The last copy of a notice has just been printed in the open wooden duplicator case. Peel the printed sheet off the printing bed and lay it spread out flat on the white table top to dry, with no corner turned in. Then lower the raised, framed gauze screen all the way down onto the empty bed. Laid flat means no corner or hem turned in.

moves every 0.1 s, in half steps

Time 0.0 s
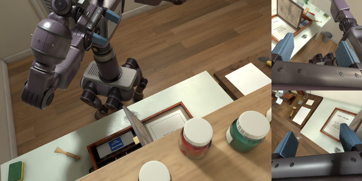C555 R467619396585544472461517409094e388658359 L523634479442527423419487557094e549694561

hold
R496492502 L496490502e499482514
R492474503498500498500e510486497 L492472503498500498500e494450536
R491458505e514474497 L491456505e485426547
R496458504e508464501 L498458502e478426542
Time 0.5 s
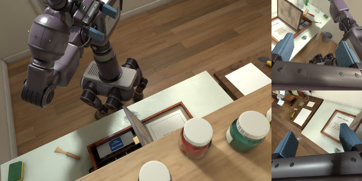C555 R466612396586543471461516409094e390654359 L521626480442527423419489558094e548684567

R506472499502500502500e504470500 L506472499e478442534
R513490495e512488497 L513492495502500502500e487464527
R513502495e514502497 L513504495e498486518
Re506504499 L506504499
R498498500500500500500
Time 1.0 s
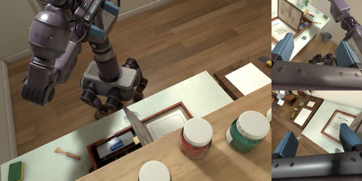C555 R468610395585544471461517410094e392651358 L523625479441527424419487558094e545675573

hold
R498498502
hold
R504502498
R504502498502500500500
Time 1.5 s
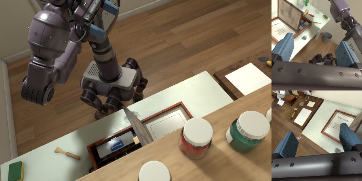C555 R468610396585544471461517410094e392650358 L523625479441527424419488558094e545675573

R506504499e506500501
R510506499504498502500e508502499
R514508499506498503500e512504497
R516508498506500503500e512502497
R518510498506500503500
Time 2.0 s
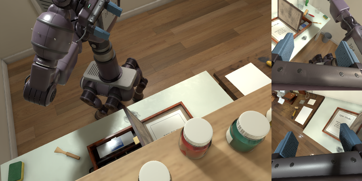C555 R471611395584547474461520410094e394651358 L523625479441527424419488558094e545675573

R522514498508500503500
R526516497508500503500e510502497
R528518497510498503500e518508498
R530518499512498505500e519506496
R534522500512500505500e518502498
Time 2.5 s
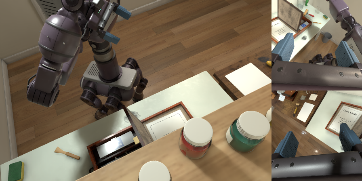C555 R479616394582553479461527412094e397652357 L523625479441527424419488558094e545675573

R536524500510500505500e514502497
R536526500512500505500e516504498
R538530500514500505500e523510496
R544534501513500507500e523506496
R544536503513500507500e524504499
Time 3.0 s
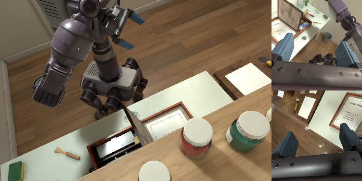C555 R490625394579560485459534416094e402653357 L523625479441527424419488558094e545675573

R544538503513500507500e520504498
R544540505513500507500e520504498
R546544507513500509500
R548546507513500509500
R545550509513502511500e528502499
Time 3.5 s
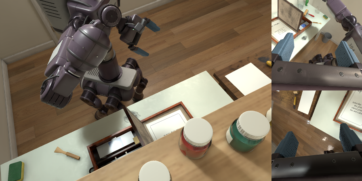C555 R502637396574567493455541421094e409654356 L523625479441527424419488558094e545675573

R545552511513502511500e526494501
R545554511511502511500e526496501
R543556511511502511500e528500501
R541560510511504511500e526500501
R541562512511504511500e528494503
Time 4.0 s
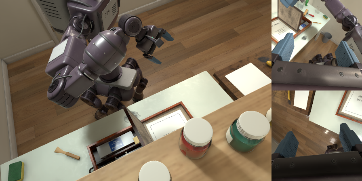C555 R515652398565576499448544427094e417653356 L523625479441527424419488558094e545675573

R537564514509504513500e528492503
R533566513509506513500e528496503
R531568511509506513500e526496503
R527568511507506513500e528490505
R525568511505506515500e526490503
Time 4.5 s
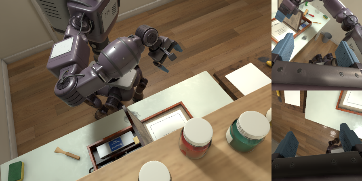C555 R523669401556583501440542432094e425652357 L523625479441527424419488558094e545675573

R521568508505506515500e528490505
R517570506503506514500e526490505
R514570501501508512500e522490504
R510570501501508512500e523488506
R506568499501508512500e521484506
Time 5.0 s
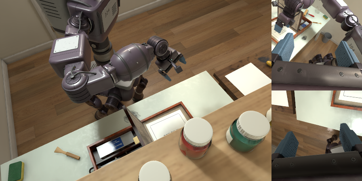C555 R528690402544590500429535438094e432649359 L523625479441527424419488558094e545675573

R505566494499508512500e521484506
R501564490499508512500e519486506
R497562490497508512500e519488506
R493558487497510512500e517486506
R492556483495510512500e521486508 L500500500
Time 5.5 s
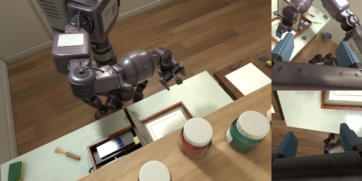C555 R527707399534594495421526444094e438645360 L523625479441527424419488558094e545675573

R490554479495508512500e517482508
R486550476495508510500e515482508
R485546474493508507500e513482507
R483544474493508509500e515486508
R483538472493508509500e513484507
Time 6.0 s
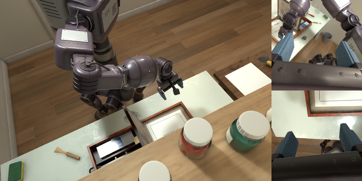C555 R524719393526596488416516449094e442641362 L523625479441527424419488558094e545675573

R481534470493508507500e511486507
R481530470493508505500e509484507
R481528470493508505500e509484507
R483526470493508505500e511488507
R483522470493508505500e506488505
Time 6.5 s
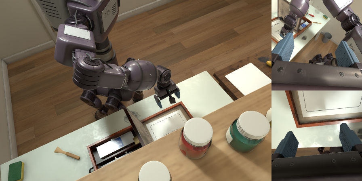C555 R519728384518596480411508455094e444636364 L523625479441527424419488558094e545675573

R483518472493506505500e506488505
R483514472494504503500e504488504
R485514474496504504500e504488504
R486512476496506504500e506490505
R486510480496504504500e506492505
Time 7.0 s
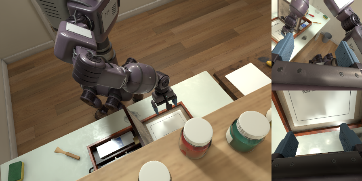C555 R514732378514596474409502460094e445633365 L523625479441527424419488558094e545675573

R488508483496504502500e500492502
R492504485496504502500e500490502
R493504487e504496502
R497504492e502494502
R498502496e498498500
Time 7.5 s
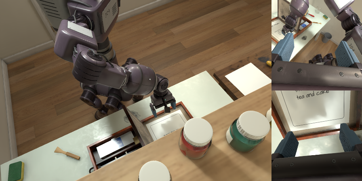C555 R513733374512595472408501461094e446632366 L523625479441527424419488558094e545675573

R498500498498500500500
hold
R500500500
hold
hold
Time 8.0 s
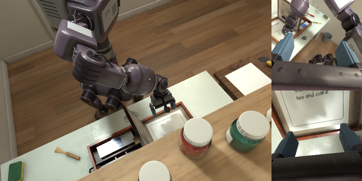C555 R512733374512595471408500461094e446632366 L523625479441527424419488558094e545675573

hold
R502508500500500500460
R504524500502500500460
R504536498502500498460
R504546498
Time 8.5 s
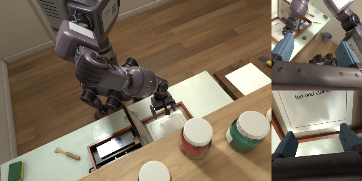C555 R513739374513595472408501461087e448635366 L523625479441527424419488558094e545675573

R506546499
R504538500500500500463
R502530498
R502520500
R500510500
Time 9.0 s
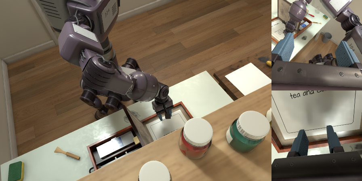C555 R514747374513595472408501461043e452641366 L523625479441527424419488558094e545675573

hold
R500504498
hold
R500502500
hold
R498502500
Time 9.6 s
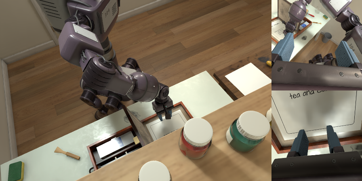C555 R514748374513595472408501461043e452641366 L523625479441527424419488558094e545675573

hold
R500502500
hold
hold
hold
R500502500
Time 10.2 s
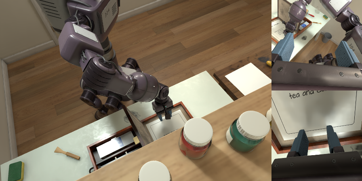C555 R514748374513595472408501461043e452642366 L523625479441527424419488558094e545675573

R500504500
R500504500
hold
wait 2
R500502500
R500504500
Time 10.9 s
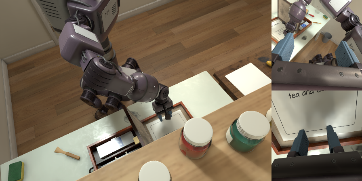C555 R514749373513595472408501461043e452642366 L523625479441527424419488558094e545675573

hold
R500502500
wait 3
R500502500
hold
R500504500
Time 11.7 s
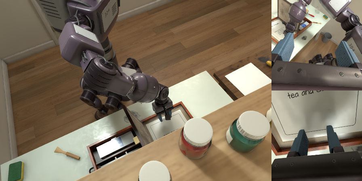C555 R514750373513595472408501461043e453643366 L523625479441527424419488558094e545675573

hold
hold
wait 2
R500502500
R500504500
hold
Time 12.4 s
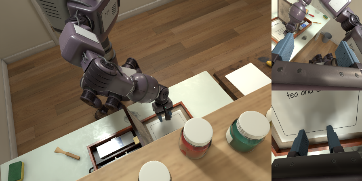C555 R514751373513595472408501461043e453643366 L523625479441527424419488558094e545675573

R500502500
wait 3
R500502500
hold
R500504500
hold
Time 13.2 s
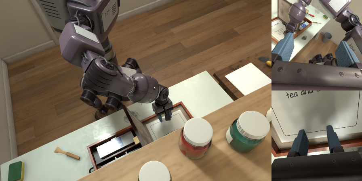C555 R514751373513595472408501461043e453644367 L523625479441527424419488558094e545675573

hold
hold
R500506500
R500514500
R500516500
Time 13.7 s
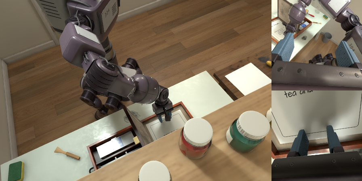C555 R514753374513595472408501461043e454645367 L523625479441527424419488558094e545675573

R500510500
R500506500
R500504500
hold
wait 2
R500504500500500502500
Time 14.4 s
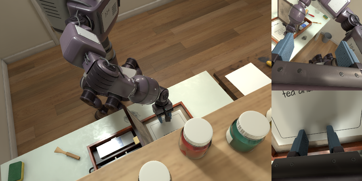C555 R514754373513595472408501461043e454646367 L523625479441527424419488558094e545675573

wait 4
R500506500
hold
hold
hold
R500504500
hold
hold
R500504500500500500493
R500506498
R500506498500500498490
R500504496
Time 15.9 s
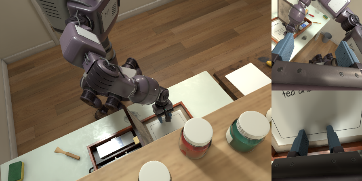C555 R514754373512595473408501461043e454646367 L523625479441527424419488558094e545675573

R502506496500500500490
R502506496500500500490
R502504496500500500490
R500504496500500500490
R500506496500500500490
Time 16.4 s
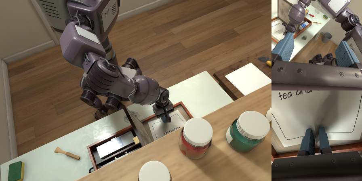C555 R514754373513595473408501461014e454646367 L523625479441527424419488558094e545675573

R500506496
R500506496500500500495
R503504494500500500495
R500504496
R500506498
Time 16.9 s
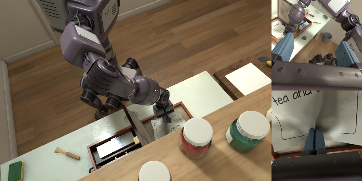C555 R515754372513595473408501461002e454646367 L523625479441527424419488558094e545675573

R498506500
R498506502
hold
hold
hold
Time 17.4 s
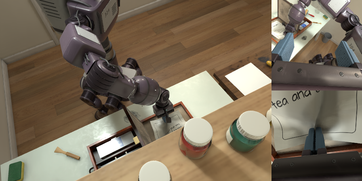C555 R515754372513595473408501461002e454646367 L523625479441527424419488558094e545675573

hold
R498498502
R498488502
R500468498
R500448498
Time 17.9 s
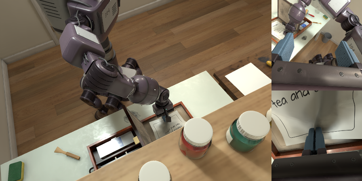C555 R514751372513595473408501461002e452644366 L523625479441527424419488558094e545675573

R502428500
R502414500e468448497
R502406500e470444501
R504404502
R510406505
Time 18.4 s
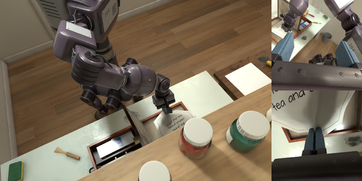C555 R515728373513595473408502461002e444631365 L523625479441527424419488558094e545675573

R514414505
R515436506
R512458505
R506480503
R504494500498500500500
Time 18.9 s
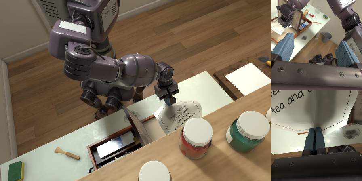C555 R517713374513595473408501461002e440626366 L523625479441527424419488558094e545675573

hold
hold
hold
hold
hold
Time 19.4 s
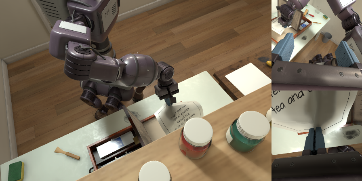C555 R518713374513595472408501461002e440625366 L523625479441527424419488558094e545675573

hold
hold
hold
hold
hold
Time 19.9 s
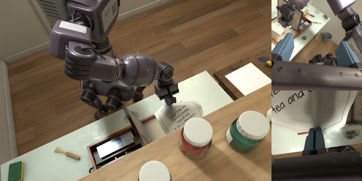C555 R518713374513595472408501461002e440626366 L523625479441527424419488558094e545675573

hold
hold
hold
hold
hold
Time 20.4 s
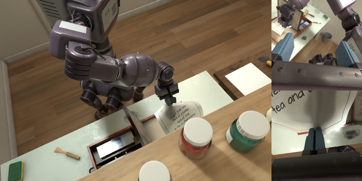C555 R518713374513595472408501461002e440626366 L523625479441527424419488558094e545675573

hold
hold
hold
R513492507
R531484515e529490513
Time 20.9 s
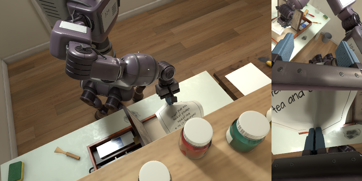C555 R520712375513595472408501461002e441625366 L523625479441527424419488558094e545675573

R558478524500502500500e550488523
R577476532500504500500e567494531
R591482538500504500500e577502536
R595490538e584510543
R597500536500502500500e586518547
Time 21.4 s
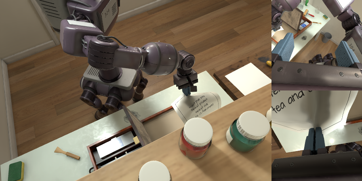C555 R539707383512595472407501463002e459625375 L523625479441527424419488558094e545675573

R601502535500504500500e585522553
R599506536500504500500
R599504536
R597512534500504498500
R591522534
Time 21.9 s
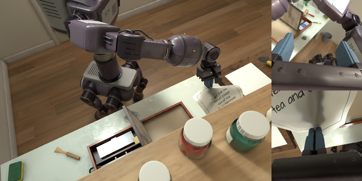C555 R569709393511596473406501467002e482634391 L523625479442527424419488558094e545675573

R569550529
R546578525
R516594520
R496596520
R483588528
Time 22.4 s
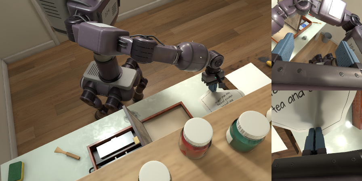C555 R576728399511596473406501467002e493650401 L523625479441527424419488558094e545675573

R480578538
R477568546
R475566550
R474564552500502500500e512520519
R474564552e514522524
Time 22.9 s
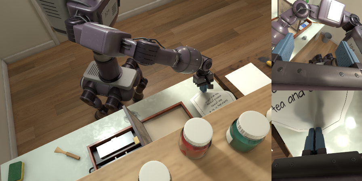C555 R570749413511595472405501468002e495658405 L523625479441527424419488558094e545675573

R476562552500500500500
R475560548
R480548540
R485536531
R489526525
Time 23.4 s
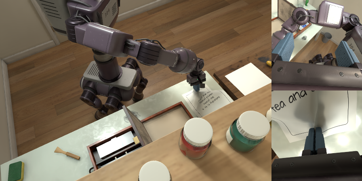C555 R565762424511595472405501468002e497664410 L523625479441527424419488558094e545675573

R490520519
R493514513
R495510510
hold
hold
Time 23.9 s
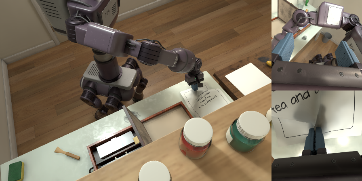C555 R563765427511595472405501468002e498666412 L523625479441527424419488558094e545675573

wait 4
R500500500500500500540
R500498500500500500540
R500496500500500500540
R500496500500500500540
R500498500500500500534
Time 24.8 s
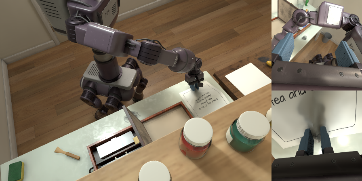C555 R563764427511595472405501468026e498666412 L523625479441527424419488558094e545675573

R500496500
R500486500
R500470500
R498450500
R496432498
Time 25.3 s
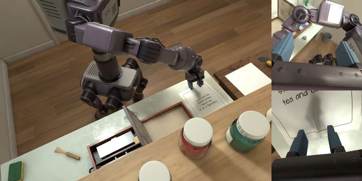C555 R563758427511595472405502468046e498661410 L523625479441527424419488558094e545675573

R487424489502502496500
R474424481505504490500
R459432472508506483500
R451440465508506477500e448426436
R459456470508506481500
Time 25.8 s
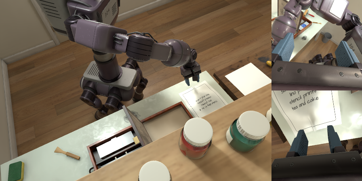C555 R556740422520595475405512471046e488641396 L523625479441527424419488558094e545675573

R472472481505504488500
R487490491
R496498496
R500500500500500500500
hold
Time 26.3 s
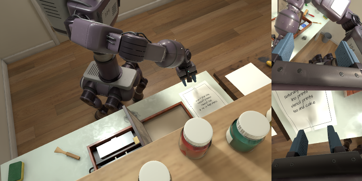C555 R551735419527594478406521473046e484637392 L523625479441527424419488558094e545675573

R500500500
R498498498
R489490491503502494500
R474476481505504488497
R455458467508506481500
R442442456511508473500
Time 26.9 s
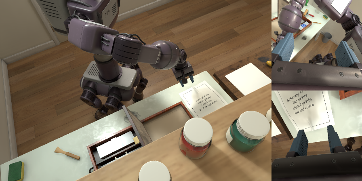C555 R546730415534592480407530477046e476633384 L523625479441527424419488558094e545675573

R435436451513508471500
R433434451513508471500e372494418
R435432449513508469500e363500427
R435430445513510469500
R437428445511508469500
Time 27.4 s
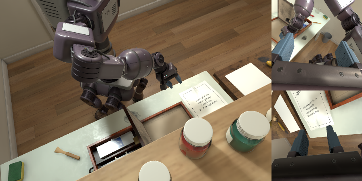C555 R528711401558580486419557489043e441629365 L523625479441527424419488558094e545675573

R439430445509504471497e349508464
R444428442505500470500
R444428438503498470500
R444426440501496472500
R444426440499496472500
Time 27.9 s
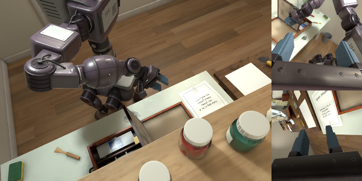C555 R511692385578562490437578492040e401630361 L523625479441527424419488558094e545675573

R448424436499494472500
R449424434499494474497
R449424434499494472500
R451432434499494474496
R456446441499496476500
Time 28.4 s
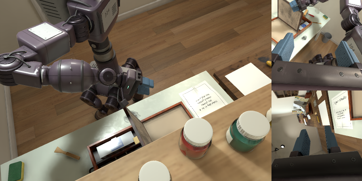C555 R497672368592540494460591488036e371630370 L523625479441527424419488558094e545675573

R463460448498496478500
R467466452500496480500
R460470441500496478500
R447476428501496470497
R438494417506498466500
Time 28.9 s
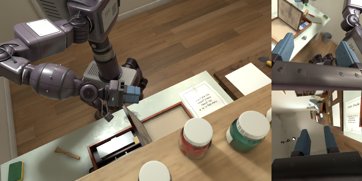C555 R487663355598521497478597486032e361626378 L523625479441527424419488558094e545675573

R439518415511498469500
R448544422515500473500
R455564429517500476500
R459576435516500478500e540522466
R462582440514502481497
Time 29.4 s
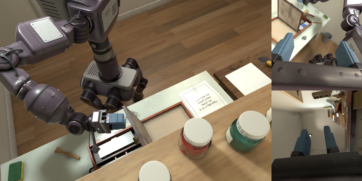C555 R470675332600493498506600499033e366629374 L523625479442527424419488557094e545675573

R476584445512502481500
R491586449514502481500
R508576463514502483500
R520554480511500487500
R519530494507500491500e542528480
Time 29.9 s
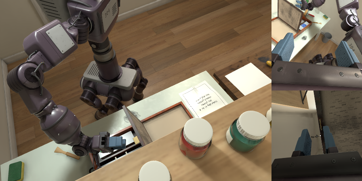C555 R469695320598478496522597510030e388637362 L523625479442527424419488557094e545675573

R510512499e513514493
hold
hold
R504498500500500500497
R512496501
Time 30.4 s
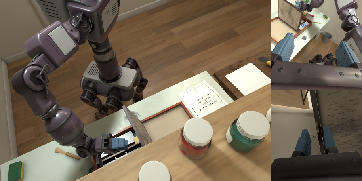C555 R470696320597476496524596511030e390638361 L523625479441527424419488558094e545675573

R524494501
R538492500500502502500
R544490501500502502497
R538490502
R528492501500500500497
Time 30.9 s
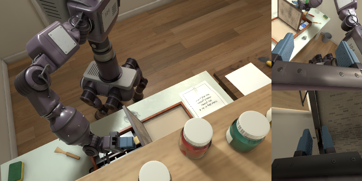C555 R478694320597477495523597511024e393639360 L523625479441527424419488558094e545675573

R516496500
hold
hold
R498500500500500500497
hold
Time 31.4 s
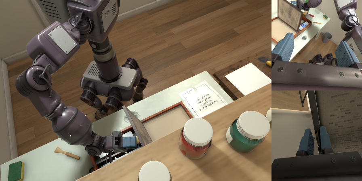C555 R481693320597477495523597511018e394639360 L523625479441527424419488558094e545675573

R500500500500500500497
hold
R500500500500500500497
hold
R500500500500500500497
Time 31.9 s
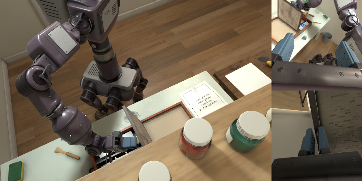C555 R481693320597477495523597511012e394639360 L523625479441527424419488558094e545675573

hold
R500500500500500500497
hold
hold
hold
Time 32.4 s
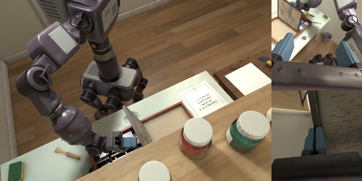C555 R481694320597477495524597510003e394639360 L523625479441527424419488558094e545675573

R512496505499500506497
R523492510497500512500
R536490518494500519500
R548488523491500525507
R559490528489500529500
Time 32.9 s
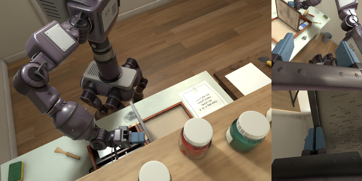C555 R491691325600492496508600503003e392637361 L523625479441527424419488558094e545675573

R567490531487500533500
R571494534486500535500
R571500534486498535500
R573506534485498533500
R573510534485500533500
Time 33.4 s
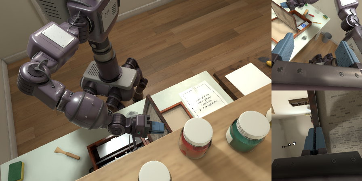C555 R508692333598520495480597490003e395635361 L523625479441527424419488558094e545675573

R571516534486500535500
R567520531487500533500e557498494
R552516524489500525500e553496495
R536512520492500517500e546492499
R528510517495500514500
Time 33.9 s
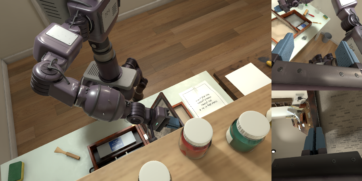C555 R523697339589544491455587479003e408634359 L523625479441527424419488558094e545675573

R526512519495500514500e557468508
R530514521492500515500e567462513
R538524524490500521500e598448524
R541528526487500527500e615440536
R536526522489500525500e597458534
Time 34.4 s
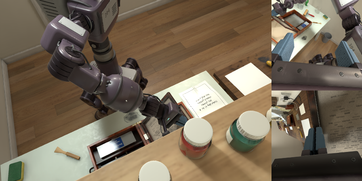C555 R533703344581558487441576473003e430622364 L523625479441527424419488558094e545675573

R526520517492500517500e564482523
R519516512495500512500e547500513
R517514512495500512500e541500512
R517514512495500512500e541502512
R519516512495498512500e541504512
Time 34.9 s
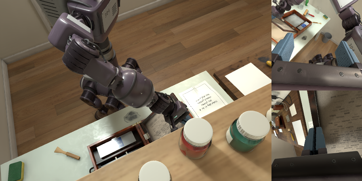C555 R539709347572567482431565468003e442620369 L523625479441527424419488558094e545675573

R519518512495498514500e541506512
R519522514495500514500e543508515
R521526514494500515500e548510517
R521528514492500515500e546504521
R519526514492500515500e548504523
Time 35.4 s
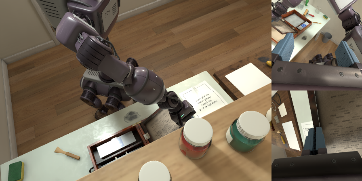C555 R544716349563575478424554465003e453622372 L523625479441527424419488558094e545675573

R523536514490500521500e561514529
R530556519487500529500e571528534
R532568519484500535500e571546532
R530574519484500535500e562566523
R522574516485498533500e547576513
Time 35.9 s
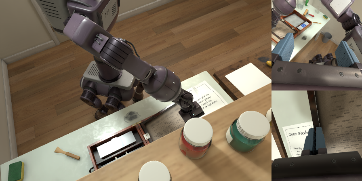C555 R552732353541586468412527460003e470632380 L523625479441527424419488558094e545675573

R517568514487498529500e538582506
R509554511489500525500e526572505
R505544511492500519500e520560504
R503534508494498515500e515548506
R501528508495498512500e514538505
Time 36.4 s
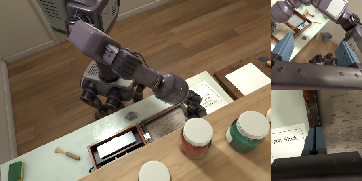C555 R554745354525589461409507458003e476649382 L523625479441527424419488558094e545675573

R499518508497500510500e510528503
R499514508497500508500e508524501
R499514508e504522498
R497510506499500506500e502520498
R497506506e504516500
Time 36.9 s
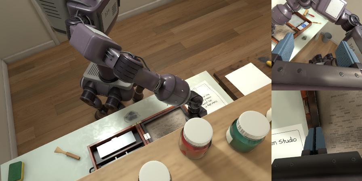C555 R555747354521589459409502458003e477654382 L523625479441527424419488558094e545675573

R497508506500500504500e506512503
R497510506e508510503
R497508506500500504500e508510503
R497506506e506508503
Re504504500
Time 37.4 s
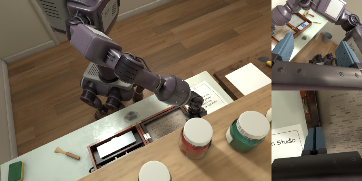C555 R555749354519589458409500458003e477656382 L523625479441527424419488558094e545675573

hold
hold
hold
R497502506
R498506504
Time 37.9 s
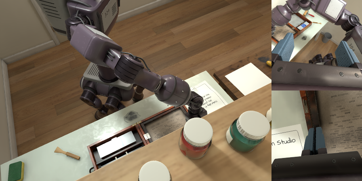C555 R555749354519589458409500458003e477656382 L523625479441527424419488558094e545675573

R498508504
hold
hold
R498512502500500500519
hold
R498510502
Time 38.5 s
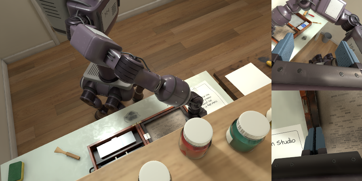C555 R555750354520589458409501458003e478657382 L523625479442527424419488558094e545675573

R498508502
R498506500500500502500
R506504505500498500506
R508492505
R508476505500500498513
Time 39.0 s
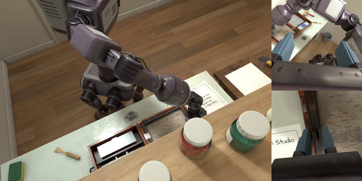C555 R555748354519589459410500457033e477656382 L523625479441527424419488558094e545675573

R501450506
R489432507500502500505e485444490
R486422523e481430492
R480422538500500502503e477428492
R474424554e473428493
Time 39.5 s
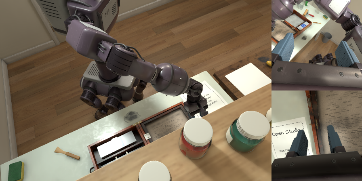C555 R551729361519589458409500458046e473641380 L523625479441527424419488558094e545675573

R469426561500500500503e470430495
R467430563e467446490
R470436559e467464487
R479452544e475478489
R487468529e486482497
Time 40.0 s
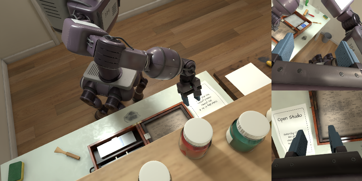C555 R545713375520589458409500458049e464627377 L523625479441527424419488558094e545675573

R492482515
hold
hold
hold
hold
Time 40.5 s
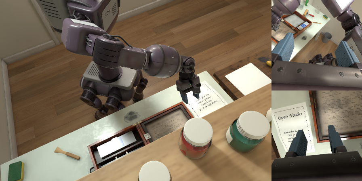C555 R544711377519589458409500458049e463626377 L523625479441527424419488558094e545675573

hold
hold
hold
hold
hold
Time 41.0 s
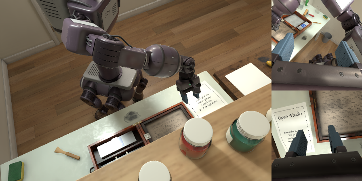C555 R544711377519589458409500458049e463626377 L523625479441527424419488558094e545675573

done
